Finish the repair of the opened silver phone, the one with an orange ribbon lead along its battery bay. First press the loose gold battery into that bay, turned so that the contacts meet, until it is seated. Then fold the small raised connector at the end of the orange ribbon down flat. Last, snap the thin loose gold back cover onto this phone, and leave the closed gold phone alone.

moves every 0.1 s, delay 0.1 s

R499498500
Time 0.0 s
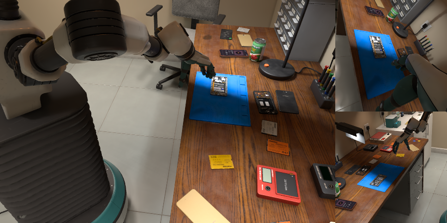C542 R524627437500600500580500561096t515488623i521606624m504606625r487607622l472604602e468545356

R498494500
R498486500500500499500e498489499
R498477500e497477502
R498471500e496470504
R498475500500500500500e496472506
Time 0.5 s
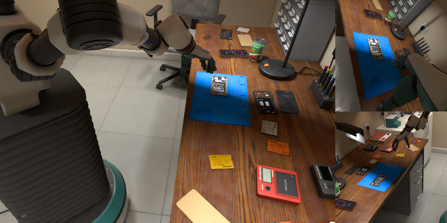C542 R523619437501600500580499561096t515488623i521606624m504606625r487607622l472604602e466536357

R499479501e498475505
R500483501e500477506
R500489501e503482505
R499496501
R498500500500500501500
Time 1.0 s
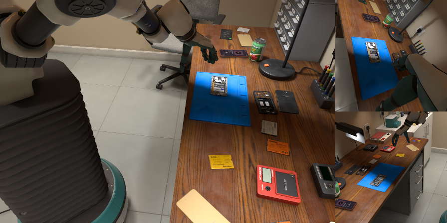C542 R524612437501600500580500561096t515488623i521606624m504606625r487607622l472604602e465525360

hold
hold
R499497501500500499500
hold
R500497499
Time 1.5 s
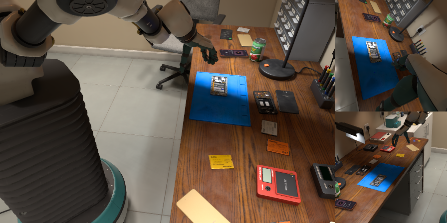C542 R524612437500600500580500561096t515488623i521606624m504606625r487607622l472604602e466525361

R502496497500501499500
R505495495500502498500
R509493493500502497500
R512492490501503496500
R514491487501504495500
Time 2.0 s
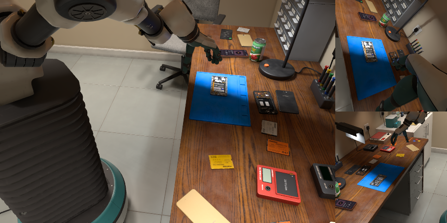C542 R528610433504600500582497558096t515488623i521606624m504606625r487607622l472604602e466528357

R516490483501505494500
R519489480500506493500
R521490477500507493500
R522491475500508493500
R522492472500509494500
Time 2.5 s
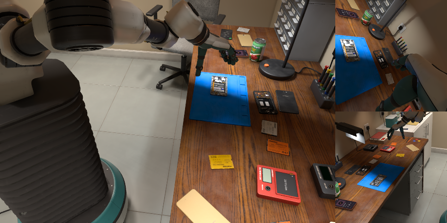C542 R540606422516599500587486548096t515488623i521606624m504606625r487607622l472604602e465539346

R522493468500510494500
R521496466500511494500
R521499464500512494500
R519502462500513495500
R517506461499513496500
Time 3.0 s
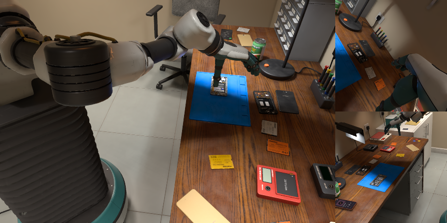C542 R552605403525597497593477529096t515488623i521606624m504606625r487607622l472604602e464559335

R514510462499514497500
R511514463499515499500
R507519464499515500500
R504523467499515502500e496554503
R500528472500515504500e497547507
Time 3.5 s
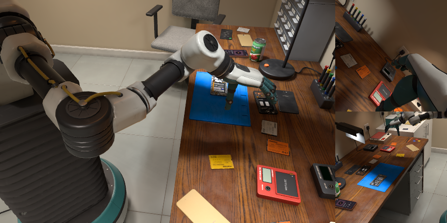C542 R558613385525596490597476506096t515488623i521606624m504606625r487607622l472604602e462580333

R497530476499515504500e496545512
R495532479500516505500
R495532481503519506500
R496530482505524505500
R498528482507529502500
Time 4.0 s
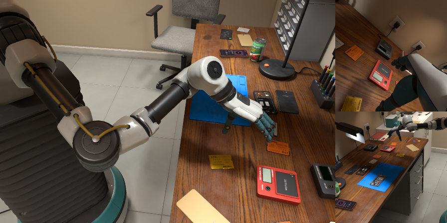C542 R557631372511599487595486474096t515488623i521606624m504606625r487607622l472604602e461605340

R498528483509533501500
R497527486509536500500
R495526492508536500500
R492525499506533500500
R490523505504531500500
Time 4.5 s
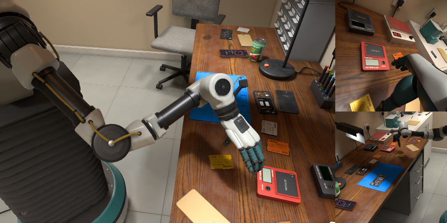C542 R555647366505600499562496422096t515488623i521606624m504606625r487607622l472604602e463622358

R489520510503528501500
R489516513502524501500
R489513514500520501500
R490510515499517501500
R490507515499515501500
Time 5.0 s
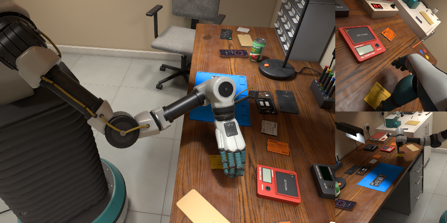C542 R549658372503600500518500402096t515488623i521606624m504606625r487607622l472604602e466629379

R491505513499512501500
R493503510499508501500
R495501507500505500500
R497499505500503500500
R498498502
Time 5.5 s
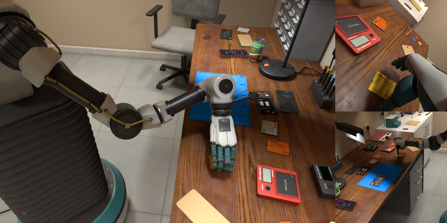C542 R547660377502600499504499400096t515488623i521606624m504606625r487607622l472604602e467630386

hold
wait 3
R498497500
R497496500
hold
hold
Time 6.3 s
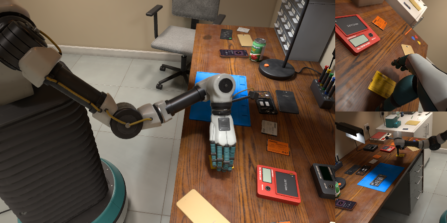C542 R546659377502600499503499400096t515488623i521606624m504606625r487607622l472604602e467630386

R496504497t500502501i500498501m500498500r500498500l500498501
R494510494t500512501i500488501m500488500r500488500l500491505
R495510495t500511501m500488500r500488500l500492504
R497507497t500513500i500488500m500488500r500489500l500493503
R498503499t500505501i500499500m500499500l501496502
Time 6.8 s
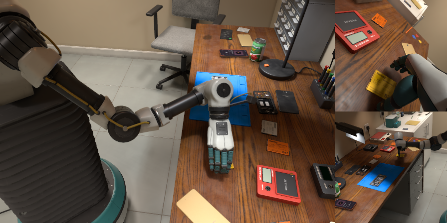C542 R545664376502600499503499400081t515499624i521594625m504595625r488595622l472596607e465631384

Rt500519500i500491501m500495500r500495500l500497501
Rt500508500i500497500m500498500
Rt501521498i500489500m500493500
Rt500492499i500502499m500498500
R499501500500499500500t500490500
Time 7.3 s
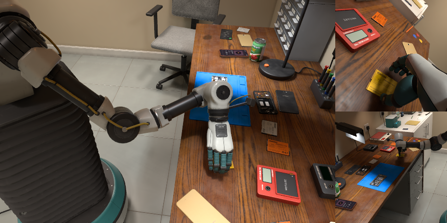C542 R545664375502600499503499400053t516518624i521584626m504589625r488590622l472591608e465632384

R499503500
R498504500
R498503500
R498504500
R499504501
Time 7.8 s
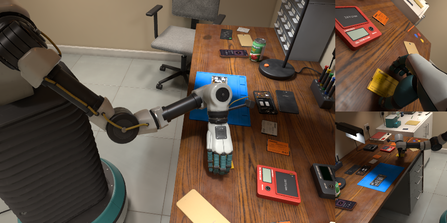C542 R545667375502600499504499400068t515505625i521589625m504589625r488590622l472591608e464632384

R499498500
hold
R499498500
hold
hold
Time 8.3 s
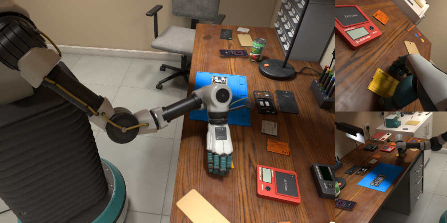C542 R545667375501600499504499400069t515505625i521589625m504589625r488589622l472591608e464632384

hold
R498497501
Rt500506500i500493500m500494500r500494500l500494501
R499497500t500512500i500487500m500488500r500488500l500486501
R499497500i500487500m500488500r500488500l500487500
Rt500511500i500488500m500488500r500488500l500489500
Rt500499500i500499500m500495500r500494500l500497500
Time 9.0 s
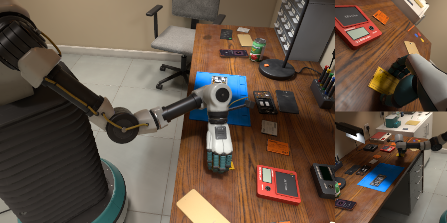C542 R545667376502600499504499400049t515514625i521578625m504579625r488579622l473578609e464632384

R499499500500500499500t500507499i500497500m500498499r500495500l500497500
Rt500508498i500497499m500498499r500497500l500497500
Rr500497500
Rt501508499i500496500l500499500
Rt501509499i500496500m500497500
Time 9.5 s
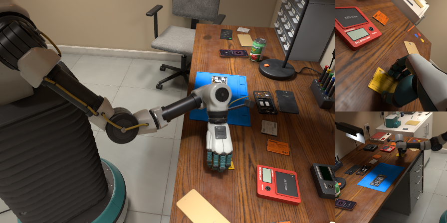C542 R545667376502600499504499400040t515519624i521573625m504575625r488570622l472572609e464632384

Rt501510498i500495499
Rt501511498
Rt501513498i500494499m500496499
hold
Rt501515497i500493499
R498499500
R498498500t501517496i500491498m500495498
R499497500
R499495500t502515497i499492498m500495499
R499492500t502514497
R498489500t502513497i499493498
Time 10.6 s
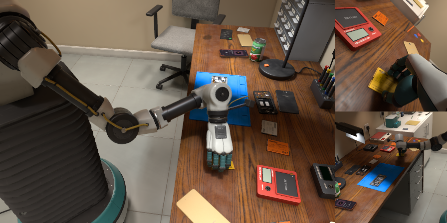C542 R545665375502600499504499400039t515520624i521573625m504576625r488570622l472572609e464632384

R498488500t501512498i500493499m500495499
R499491500
R499495501t501511498
Ri500494499
Rm500496499
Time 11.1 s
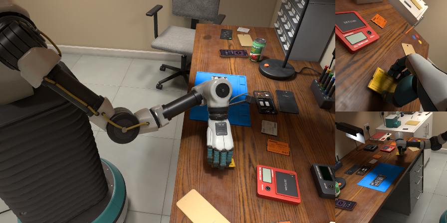C542 R545663376502600499504499400039t515520624i521573625m504576625r488570622l472572609e465632383

R499497501
R501494504500499500500
R504491508500496500500
R507488514500494500500
R509487520500492500500
R513488529499488500500
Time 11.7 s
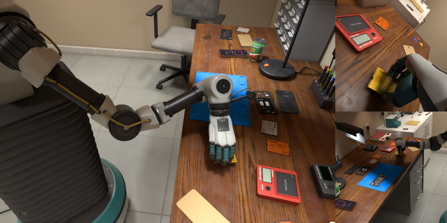C542 R547660379502600499509499400039t515520624i521573625m504576625r488570622l472572609e466631386

R516489537499484500500
R516492543500483499500
R516494545501482499500
R515496546500482500500
R513497545500483500500
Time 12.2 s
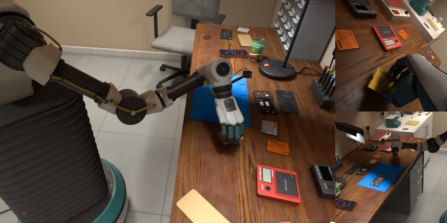C542 R556656401502600499539499408039t515520624i521573625m504576625r488570622l472572609e469627406

R511498547500483499500
R509497547500483499500
R507497548500483499500
R506498547501483499500
R504498543501485499500
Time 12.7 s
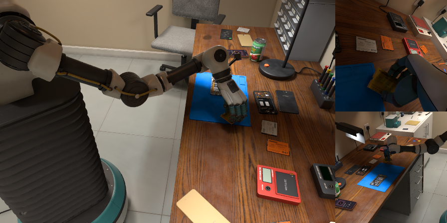C542 R562656426502600499566498425039t515520624i521573625m504576625r488570622l472572609e469622420

R502498536500487500500
R501498528500490500500
R500498520500493499500
R499497511
R498498504501499500500
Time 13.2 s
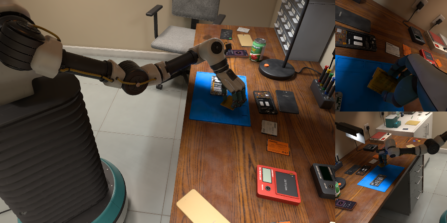C542 R564656442502600500579498439039t515520624i521573625m504576625r488570622l472572609e468618427

hold
hold
R499497499
hold
Re503507501
R498497500e504515501
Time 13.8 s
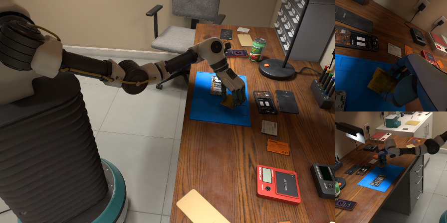C542 R564655443502600501580499439039t515520624i521573625m504576625r488570622l472572609e468619427

Re505519502
Re506517502
R499497500e506516502
Re505512502
R499497500
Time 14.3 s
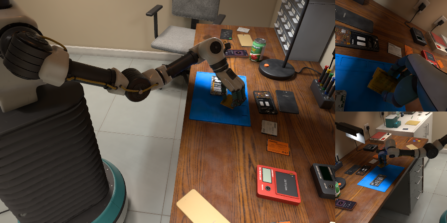C542 R564656443502600501580499439039t515520624i521573625m504576625r488570622l472572609e470628428

hold
hold
hold
hold
hold
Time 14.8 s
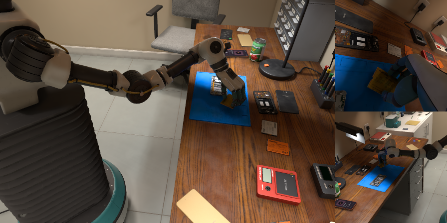C542 R564656443502600501580499439039t515520624i521573625m504576625r488570622l472572609e471629428

R498498506500498500500
R498498512500496500500
R498498519500494500500
R498498524500492500500
R497499533500489500500
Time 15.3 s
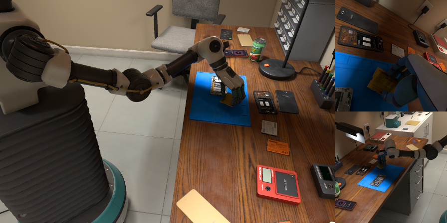C542 R564656447502600501583499444039t515520624i521573625m504576625r488570622l472572609e470628430

R496500540500486500500
R495500545500485499500
R494502546500485499500
R493504541500487500500
R493504534500489500500
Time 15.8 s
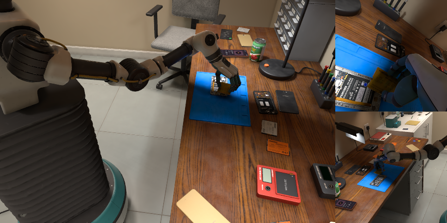C542 R562657469502600501594499466039t515520624i521573625m504576625r488570622l472572609e467623440

R494504526501491499500
R495504519501494499500
R497501510500497500500
R498498503500499500500
R498498500
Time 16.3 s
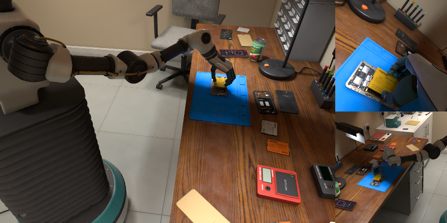C542 R560660482502600501598499479039t515520624i521573625m504576625r488570622l472572609e466619445

hold
R498498499
R496500496
R495502493500499500500
R495504494
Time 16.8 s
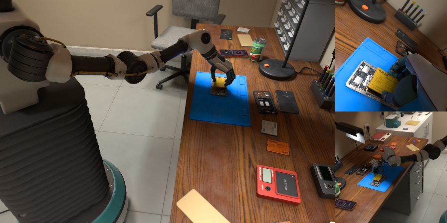C542 R560661481502600501598499480039t515520624i521573625m504576625r488570622l472572609e465622444

R497504497
R498503499
R498502500
R498502500
R499501500
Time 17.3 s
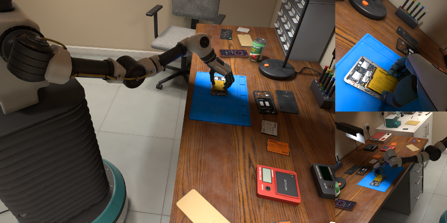C542 R559663480501600501598499480039t515520624i521573625m504576625r488570622l472572609e464624443

R499500500
R499499500
R498499500
R498499500t501510498
Rt501506499i500497499m500498499r500503500l500502500
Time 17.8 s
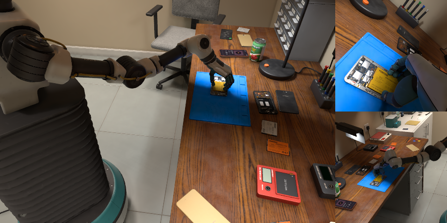C542 R559664480502600501598499480039t515520624i521573625m504576625r488570622l472572609e464624443

Rt501499500i500502500m500501500r500507500l500506500
Rt500495500i500506500m500503500r500509500l500509500
Rt500494500i500506500m500504500r500507500
Rm500503500l500504500
Rm500501500
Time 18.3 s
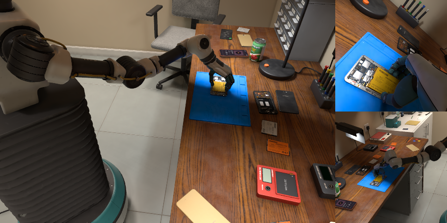C542 R559665480501600501598499480048t515516624i521579625m504579625r488579622l472581609e464624443

hold
hold
R499495499
R499492499
R498488500
R498487500500497500500
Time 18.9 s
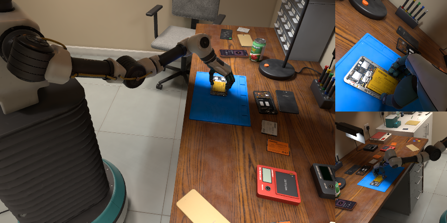C542 R559662480502600501598499480050t515514624i521579625m504580625r488580622l472582609e465624443

R498490500500480500500
R499496499500463499500
R499498499500468499500
R499497500
R498497501500497500500
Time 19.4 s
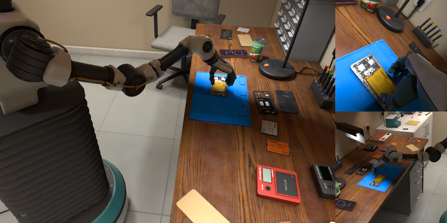C542 R559660479501600502598498520050t515514624i521579625m504580625r488580622l472582609e465629438

hold
hold
Rt510505501i501508500m500502501
Rt538524496i502528496m500517503r499509501l500502499
R499498500t553547481i504547486m500545497r498525500l496511497
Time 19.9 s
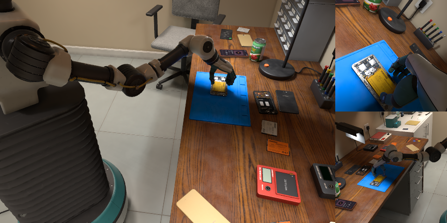C542 R559660480501600502598498520052t529520625i522590625m504584627r487582622l472582609e465629438

Rt542564463i504547478m500562482r496551486l492523491
Rt506567454i503531481r496552478l490533481
Rt488546467i502514489m500528481r497537477l492528481
Rt491521483i501509492m501507494r499510492l497511492
Rt496504497i498498502m500497502r500500499l499503497
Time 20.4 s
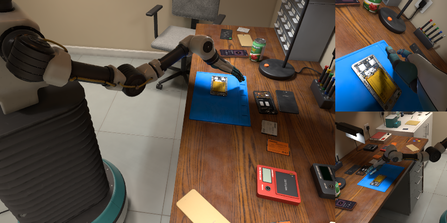C542 R559660480501600502598498520029t562599577i526638603m504649607r483642601l461618590e465629438

Rt498489508i492471521m499467518r501481513l500495504
Rt489475513i491437529m500418508r503437516l503472513
Rt478462510i494422518m502407473r506407485l512433502
Rt467455497i498438504m503434454r506423452l515428472
Rt473466493i501466496r504464450l509453459
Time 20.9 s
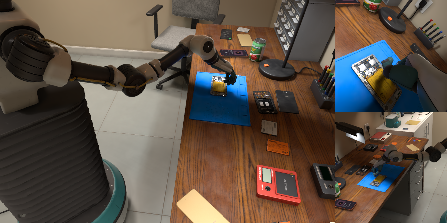C542 R559660480501600502598498520000t538564587i516562628m505548593r489546593l472552593e465629438

Ri501487497
Rt494496497i500496499m500498493r500500493l503499490
Rt498498498i500498499m500499495r500500498l502500495
R499501501t499499499l501501496
R499505501499500501500
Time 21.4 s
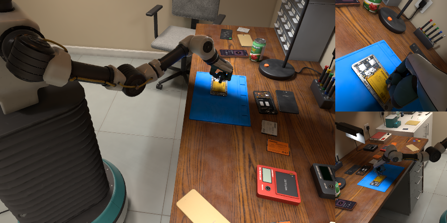C542 R559661480501600502598498520000t522545580i517548624m506543575r490540566l478538561e465629438

R499506501
R500504502499500500500
R499504501
R498504500
R498505500
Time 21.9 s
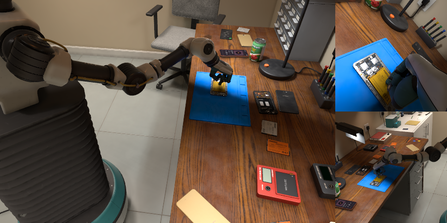C542 R559664480500600500598500520000t521544580i517548624m506543575r490540566l478539559e465629438

R499504500500500500500
R499504500i499504502
R498506500
R498507500i499504502
R498508500i500502501
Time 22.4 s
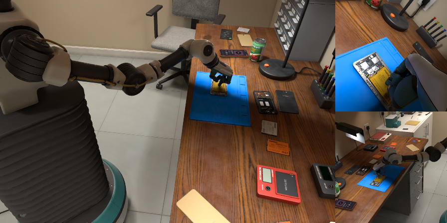C542 R560665480501600501598499520000t521544580i518546624m506543575r490540566l478539559e465628438

hold
hold
Ri499505501
hold
hold
R496502499i499505501
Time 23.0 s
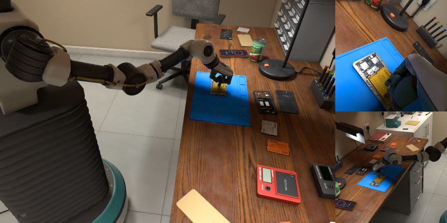C542 R560665480501600501598499520000t521544580i518544623m506543575r490540566l478539559e465628438

R496497500
R495494503i499506502
R494492507i499506502
R491490512i499503501
R489490515i500499500
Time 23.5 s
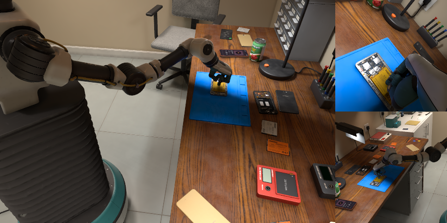C542 R558664482500600500598500520000t521544580i517549625m506543575r490540566l478539559e464628439

R490493515
R492496513
R494498510
R494498507
R496500505
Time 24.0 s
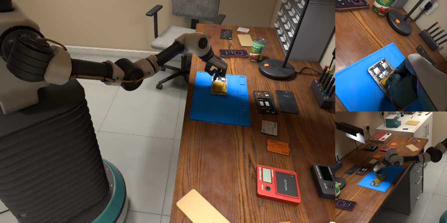C542 R554662489500600500598500520000t521544580i517548625m506543575r490540566l478539559e462626443

R498502503
R499503503
R499502503
R499502503
R499502503
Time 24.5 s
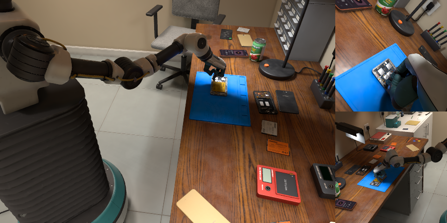C542 R554664491500600500598500520000t521544580i517547624m506543575r490540566l478539559e462626444

R499503503
R499503502
R499503501
R499502501
R498502501
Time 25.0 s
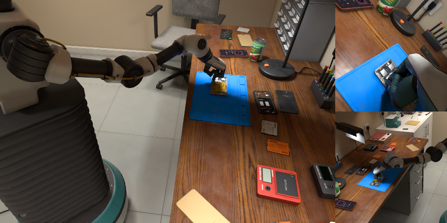C542 R554665492500600500598500520000t521544580i517547624m506543575r490540566l478539559e462624445

R498503500
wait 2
R498498500
R498493499i500502501
R500487497i500502501
R502482493
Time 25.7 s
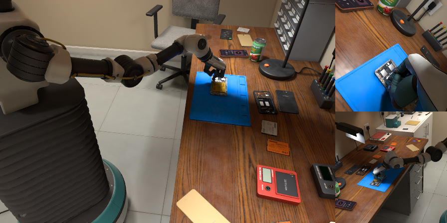C542 R554665492500600500598500520000t521544580i517547624m506543575r490540566l478539559e462624445

R506482488
R508486485
R505491490
hold
hold
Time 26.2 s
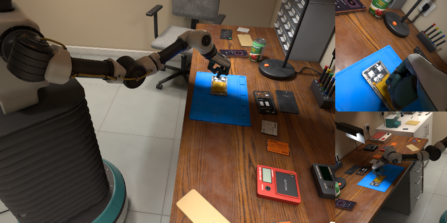C542 R558658487500600500598500520000t521544580i517548625m506543575r490540566l478539559e465624443

hold
Rt500500502i499502501
Rt499498518i499517504m499501511r500499505l500499501
Rt497481538i500534504m498515534r499501524l501497515
Rt495458541i501545501m498537547r498527550l499510539
Rt495448524i504539497m499557537r498555550l495543546
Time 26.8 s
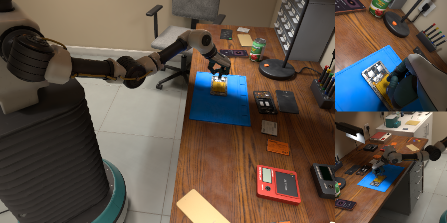C542 R558658487500600500598500520009t519536609i517572629m505549599r489538582l479536569e465624443

Rt497463506i504526495m500542516r498564528l493565527
Rt499482498m500525502l496553504
Rt500493498m500512499r500519497l500523495
Rt500496499l500508496
Rl500505498
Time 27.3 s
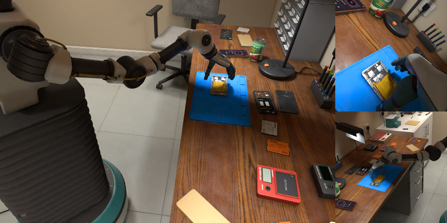C542 R558658487500600500598500520096t515489623i521606624m504604625r487606622l473600604e465624443

Rl499504498
hold
R499497498500501500500t500506501i500495501m500495500r500494500l500496502
R502495489500504500500
R506494478500509500500t500504501i500496501l500498501
R509494467500514500500m500498500l500499501
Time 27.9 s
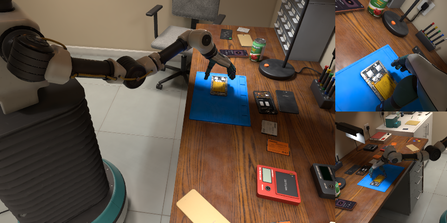C542 R559658484500600500599500516093t515493624i521601625m504602625r488601621l472600604e465625441

R510493460500517500500i500499500l500500501
R510494454500519500500
R509496451500520500500
R507497451500520500500
R506497450500521500500
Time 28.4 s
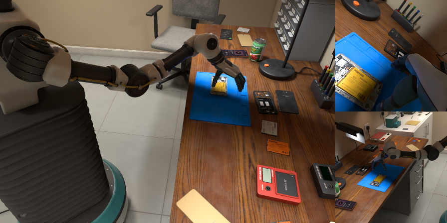C542 R564656461500600501598500482092t515493624i521600625m504600625r488601621l472599605e469629431

R504497450499521500500l500502499
R503497450499521500500
R501498450500521500500
R500498449500521500500
R497498450499521500500
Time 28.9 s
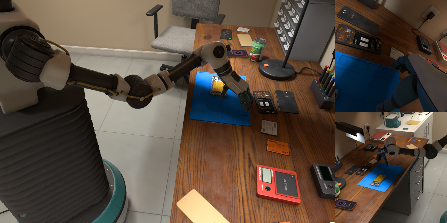C542 R567656434501600501584500446092t515493624i521600625m504600625r488601621l472600605e473632419

R496498450499522500500
R494498450500522500500
R492498450500522500500
R490497450499522500500
R489498452499522500500
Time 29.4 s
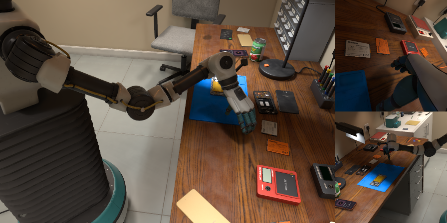C542 R565656409501600501559500419092t515493624i521600625m504600625r488601621l472600605e475633409

R489498458500519500500
R490498465500517500500
R491498473500513500500
R492498481499509500500
R495497489499505500500
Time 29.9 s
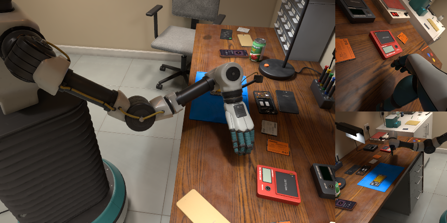C542 R560656387502600500527500404092t515493624i521600625m504600625r488601621l472600605e476633396

hold
hold
hold
R499499500
hold
R498499500e500496501
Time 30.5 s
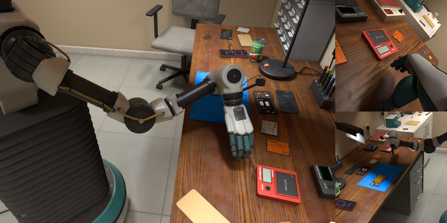C542 R559656385502600499525499403092t515493624i521600625m504600625r488601621l472600605e476632395

Re498491502
R498498500500500500500e497486502
Re496484503
R498500501e496482504
R499500501e495479504
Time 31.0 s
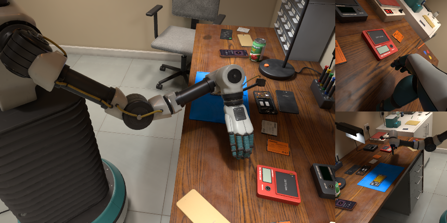C542 R559655385501600499524499403092t515493624i521600625m504600625r488601621l472600605e475628396

Re495477504
Re496476504
Re497477504
Re497476505
R498498500e498477504
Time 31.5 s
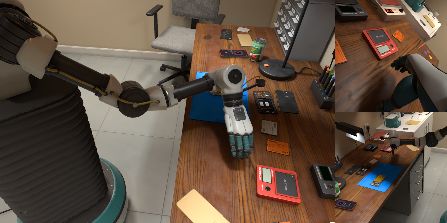C542 R559656385501600499525499403092t515493624i521600625m504600625r488601621l472600605e472616398

R498497500e499478504
Re500481504
Re501484504
R499497500e501487503
R499496500e501491501
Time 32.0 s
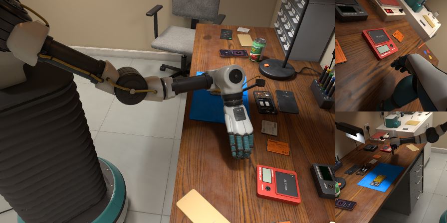C542 R559656385501600499525499403092t515493624i521600625m504600625r488601621l472600605e471606400

hold
hold
R495497491500505500500
R491496480500510500500
R487497470500514499500
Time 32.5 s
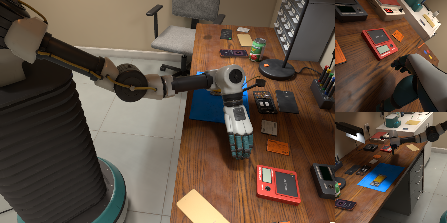C542 R558656383501600499520499402092t515493624i521600625m504600625r488601621l472600605e471605398

R483498464500518500500
R480497459500521500500
R478497459500521500500
R476498459500522500500
R475498459500523500500
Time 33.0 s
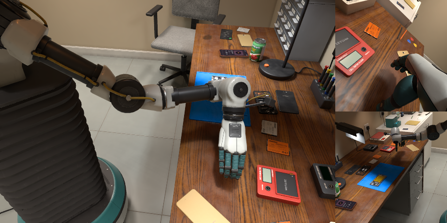C542 R549656362501600499485499401092t515493624i521600625m504600625r488601621l472600605e470606385

R473498460500523500500
R472499461500523500500
R470501463500523501500
R470503464500522501500
R472505469500520500500
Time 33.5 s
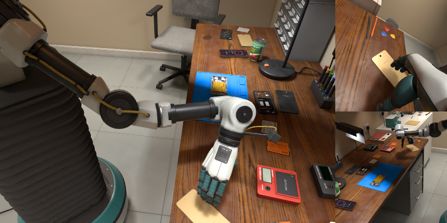C542 R535657341501600498445499417092t515493624i521600625m504600625r488601621l472600605e467606368

R476507475500517500500
R480509482500513500500
R485508488500509501500
R491503494
R496499499500501500500
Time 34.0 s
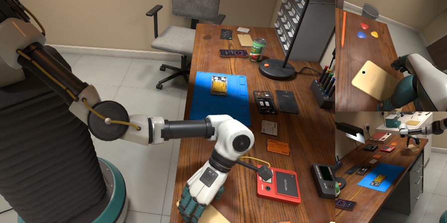C542 R525662331500600498426499433092t515493624i521600625m504600625r488601621l472600605e464605361

hold
hold
hold
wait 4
R498499502
R498501503
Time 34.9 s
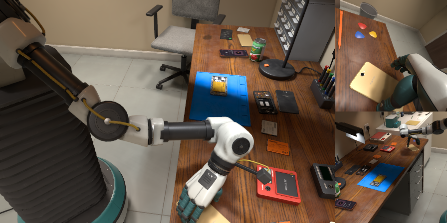C542 R525662330500600498426499433092t515493624i521600625m504600625r488601621l472600605e464605361

R499503503
R499503503
R498503502
R498503501
R498503500
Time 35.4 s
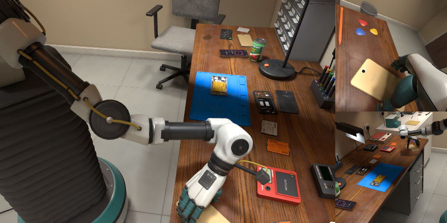C542 R525665332500600498426499433092t515493624i521600625m504600625r488601621l472600605e464606363

R498503500
R498503501
R498504501
R498504501
R498497501
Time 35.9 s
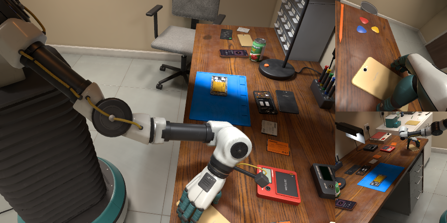C542 R525667331500600498426499433092t515493624i521600625m504600625r488601621l472600605e465606365

Rm500500501
hold
R498498500
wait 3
R498497500t500507500i500493500m500494500r500493500l500495502
Rt500513500i500487500m500488500r500487500l500490504
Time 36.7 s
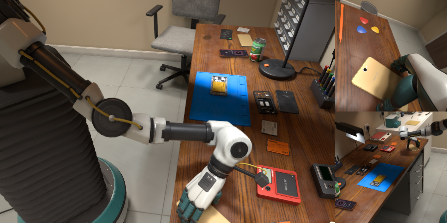C542 R525667332500600498426499433092t515493624i521600625m504600625r488601621l472600605e465606365

Rt500512500i500488500m500488500r500487500l500489504
Rt500511500i500488500m500488500r500487500l500488501
Rt500501500i500499500m500496500r500495500l499498500
Rt500508500i500498500m500500499
Rt500510500i500496500m500499500r500498500l500501499
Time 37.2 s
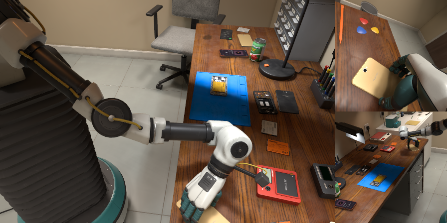C542 R525667331500600498426499433066t515505624i521585625m504587626r488583621l473582610e465606365

Rt500512500m500498500
Rt500511500i500494500m500496500r500497500l500498500
Rt500510500i500494500m500496500r500497500l500498500
Rt500511499i500493500
Rt501512499m500495500
Rt501514499i500492500
Rt501515498
hold
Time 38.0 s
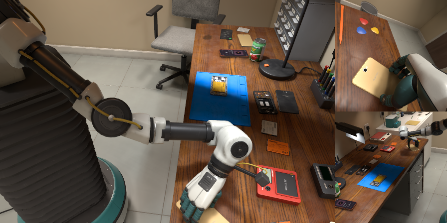C542 R525666331500600498426499433059t515511624i521584626m504587625r488580621l473581609e465606365

Rt501517498i500490499m500494499
R497499501t501518498
R497498501t501520497i500489499m500493499
R498495501t501518498i500490499m500494499
R498493501t501516498
R498489500i500491499
R498487500t501515498m500495499
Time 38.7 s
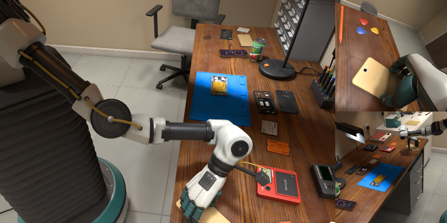C542 R525666332500600498426499433059t515511624i521584626m504587625r488580621l473581609e465606364

R498490500t501514499i500492500
hold
hold
Rt501513499m500495500
R498497501500499500500
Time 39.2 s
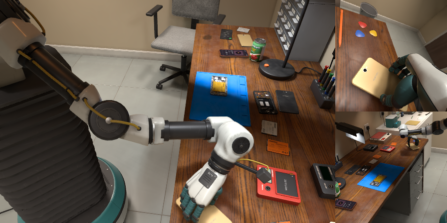C542 R525663331500600498426499433059t515512625i521584626m504587625r488580621l473581609e464605362

R501494504500497500500
R505490508500495500500
R509488513500493500500
R513487517500490500500
R519488525499486499500
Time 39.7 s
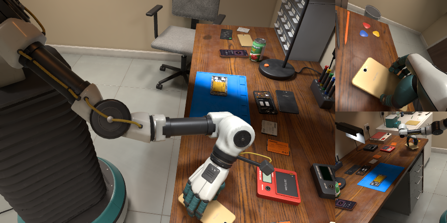C542 R528660334500600498431499428059t515512625i521584626m504587625r488580621l473581609e465605364

R525489533500482499500
R527492538500479500500
R527494540499478500500
R525496542499478499500
R524497543500479499500
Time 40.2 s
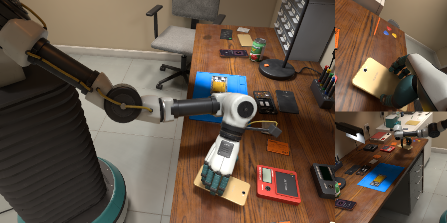C542 R542656351501600498458498409059t515512625i521584626m504587625r488579621l473581609e470605380

R522498543500479500500
R520497543500479499500
R516498539500482499500
R513498534500485499500
R509498527500488499500
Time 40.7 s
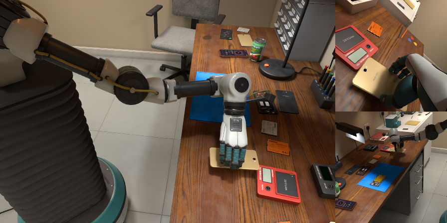C542 R554656374501600498495498400059t515512625i521584626m504587625r488579621l473581609e473602396

R506498520500491500500
R502498511500495500500
hold
hold
R498497499501500499500
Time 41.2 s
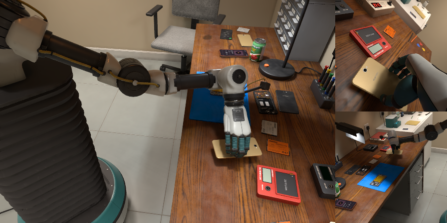C542 R557656383502600498509498400059t515512625i521584626m504587625r488579621l473581609e473601402

hold
R498498500500500500500
hold
hold
hold
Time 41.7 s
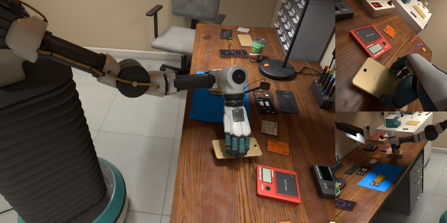C542 R557656383502600499509499400059t515512625i521584626m504587625r488579621l473581609e473601402

R498497500
Re501505498
Re501512497
R498498499e501517496
Re502518495
R498496500e502519495
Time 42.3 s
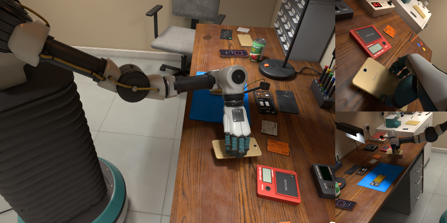C542 R557656383502600499509498400059t515512625i521584626m504587625r488579621l473581609e473608400

R498496501e503521496
Re505522496
Re505522496
Re506521496
R499497500e506520497
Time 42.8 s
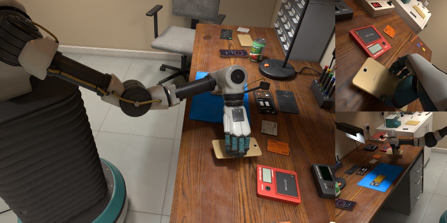C542 R557655383502600499509499400059t515512625i521584626m504587625r488579621l473581609e474619398

Re506518497
Re506516498
R498498500e505513499
Re505511499
R499498500
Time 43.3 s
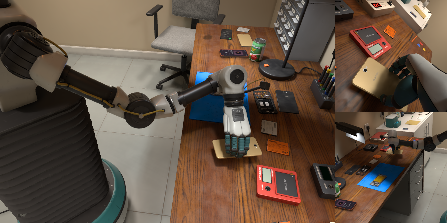C542 R557656383502600499509499400059t515512625i521584626m504587625r488579621l473581609e477629396

R499499500e503504500
hold
hold
hold
hold
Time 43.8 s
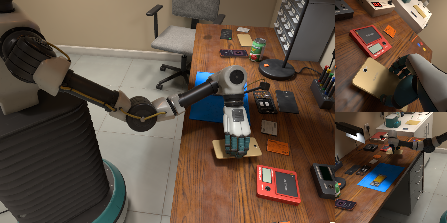C542 R557655383502600499509499400059t515512625i521584626m504587625r488579621l473581609e478631396

R498499501
R501499506500497500500
R503499512500495500500
R505499519500492500500
R506498525500490500500
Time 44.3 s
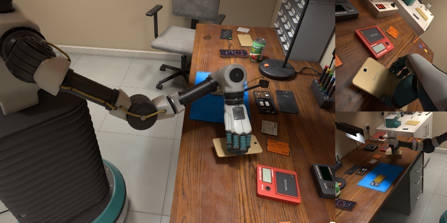C542 R559656388502600499516499401059t515512625i521584626m504587625r488579621l473581609e478631399

R508498534500486500500
R509498543500482500500
R509499547500480500500
R508498549500480499500
R506498550500480499500
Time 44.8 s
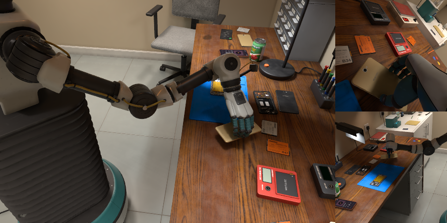C542 R564656407501600499543499410059t515512625i521584626m504587625r488579621l473581609e477630410

R503498551500480499500
R502499550501481500500
R501499550501481500500
R499498550500481499500
R496498551500480499500
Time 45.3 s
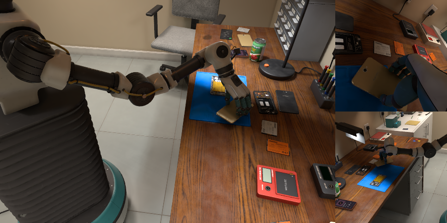C542 R566656437502600500575499434059t515512625i521584626m504587625r488579621l473581609e473628426

R495499551500481500500
R494499551501481500500
R492499550501481500500
R490500548500482500500
R490500543500484499500
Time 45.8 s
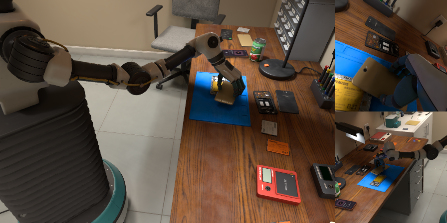C542 R563656464501600500593499464059t515512625i521584626m504587625r488579621l473581609e468625438

R490501537501486499500
R491502528501489500500
R493500520500492500500
R496499511
hold
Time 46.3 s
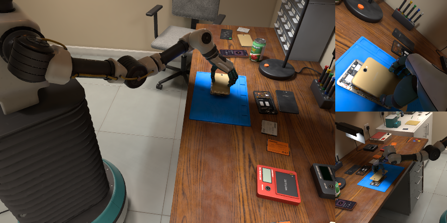C542 R560658478501600501598499481059t515512625i521584626m504587625r488579621l473581609e466623442

R498498500501500500500
hold
hold
R499498500
hold
R499499503
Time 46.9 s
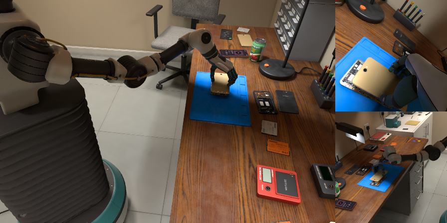C542 R560658478501600501598499481059t515512625i521584626m504587625r488579621l473581609e466623443

R498503508500499500500
R497505511
R497506512500499499500
R498505509500499499500
R498505505
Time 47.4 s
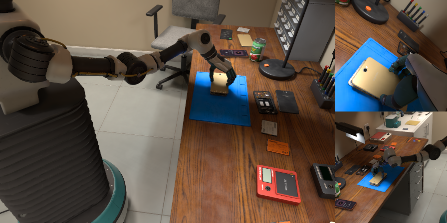C542 R559661483501600501599499483059t515512625i521584626m504587625r488579621l473581609e465621445

R499504501
R498503500
R498502500
R499501500
R499501500
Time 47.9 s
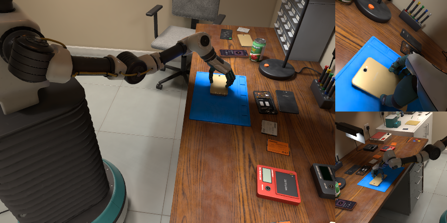C542 R560664484501600501599499483059t515512625i521584626m504587625r488579621l473581609e465621445

hold
R498500500
R498500500500498500500
R498499500500499500500
R498499499500502500500
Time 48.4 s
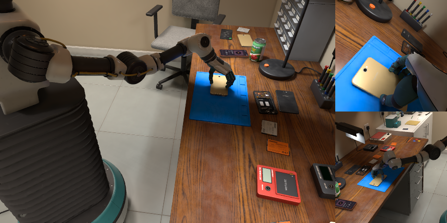C542 R560664484501600502599499484059t515512625i521584626m504587625r488579621l473581609e465621445

hold
hold
R498498500500499500500
hold
Rt500511499i500493499r500501500l500501500
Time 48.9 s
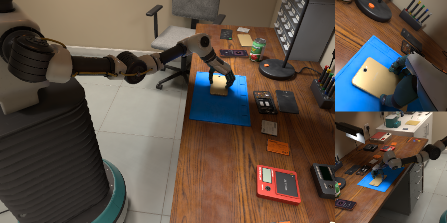C542 R560664484501600501599499483059t515512625i521584626m504587625r488579621l473581609e465621445

Rt500504500i500498500m500498500r500504500l500504500
Rt500497500i500502500m500501500r500508500l500508500
Rt500494500i500504500r500508500l501504500
Rt500493500
Rt500493500m500501500l500502500
Rl500501500
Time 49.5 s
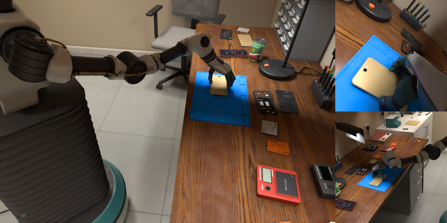C542 R560664484501600501599499483066t515506625i521587626m504587625r488588621l473587609e465621445

Rt500499500
R499496500t500501500l500501500
R499493500t500502500
R500492500500500501500t500510500i500489500m500488500r500488500l499489500
R501493500499500502500t500511500l500488500
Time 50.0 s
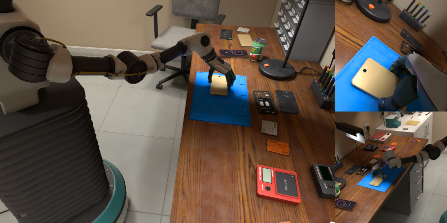C542 R560663484501600501599499483067t515505625i521588626m504588625r488588621l473590609e465620445

R501496500499500502500t500510500i500489500m500488500r500488500l500490499
R500497500500500501500t500510500i500488500m500488500r500488500l500490499
Rt500510500i500487500m500488500r500488500l500489500
Rt500510500i500494500m500494500r500495500l500494500
Rt500501499i500498499r500496500l500496500
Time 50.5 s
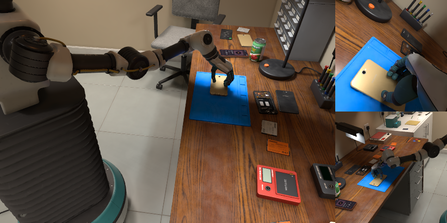C542 R561662484499600501599501483028t515523625i521566626m504566626r488567621l473569609e467616446

Rt500505499i500495499m500497499
Rt500505500i500497500m500498500
R498498499t500505500i500498500m500499500
Rt500509498i500496499m500497499
R498498499t499501500i500501500m499500500
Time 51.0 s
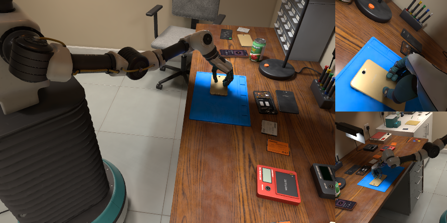C542 R561662484499600501599501483018t516530624i521563625m504564625r488565621l472567609e467617446

hold
Rt500497501m500501501
hold
R498500499
R498503500
R498504500
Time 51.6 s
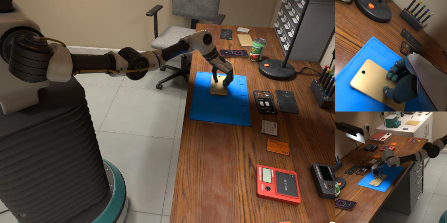C542 R560663484499600501599501483020t515529624i521564625m504564626r488565621l472567609e467617446

R498503500
R498503500
R498505500m500501500
R497507500
R497509499
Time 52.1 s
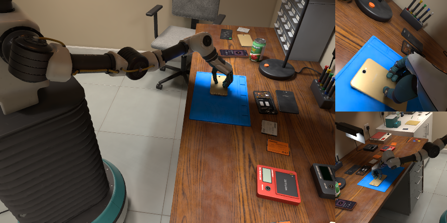C542 R561664484499600501599501483019t515529624i521564625m504563625r488565621l472567609e467616446

R497512499
R497514499m500502500
R497516499
R497517499i500501501m500502501
R497517499
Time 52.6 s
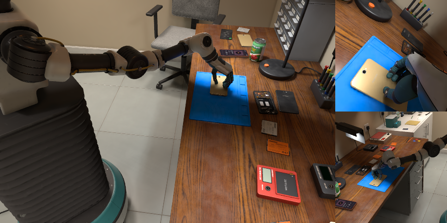C542 R561665484500600502599500483020t514529624i521564625m504565625r488565621l472567609e468615446

Rt501507499i500498500m500499500
R496517499t502513497i500496498m500498499
Ri500495498m500497499
R496515499t502512497i500497499
R498504498m500499500
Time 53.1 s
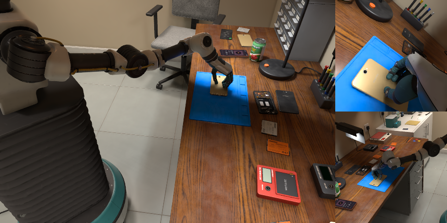C542 R561665484499600502599501483015t513531623i521559624m504562624r488565621l472567609e468615446

R499492497t503507499i500501501m500501501
R498482498t501491503i500512504m500512503r499510502l500507501
R496473498t499467505i500528504m500527504r499528503l498524499
R489468496t499452501i500542500m500539501r500535501l498530496
R483466492t500461499r501524499l500524494
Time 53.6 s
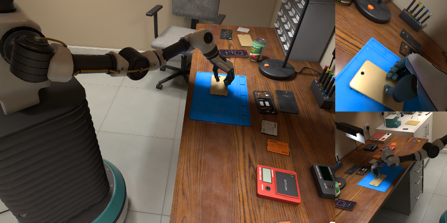C542 R561660484499600501599502483029t515528625i521571627m504573627r487576624l472576610e467617446

R481469490t500477496i500520496m500520497r501517497l502513495
R481473490
R484478491t500497499l501503499
R488483494m500501500l500503499
R493490497
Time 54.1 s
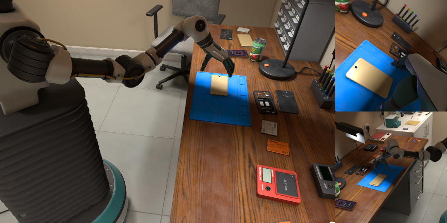C542 R552645479499600501599501483096t515488623i521605624m504606625r488607622l472602603e463625445

hold
hold
hold
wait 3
R500499500
hold
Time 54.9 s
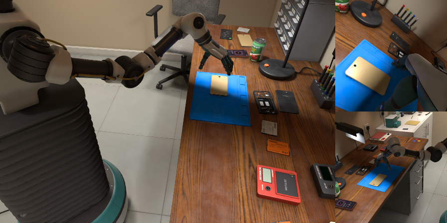C542 R551643478499600501599501483096t515488623i521605624m504607625r488607622l472603603e462625445

R499498500
hold
hold
hold
hold
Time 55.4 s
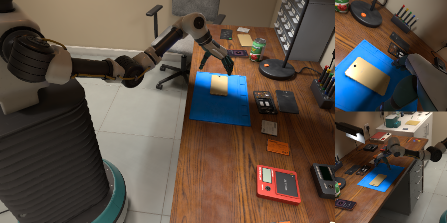C542 R551643478499600501599501483096t515488623i521605624m504607625r488607622l472603603e463625445

hold
hold
hold
hold
hold
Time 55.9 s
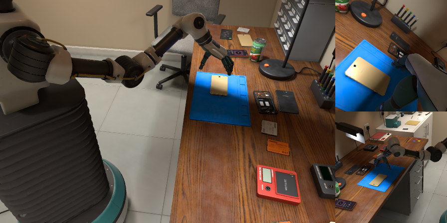C542 R551643478499600501599501483096t515488623i521605624m504607625r488607622l472603603e463625445

done
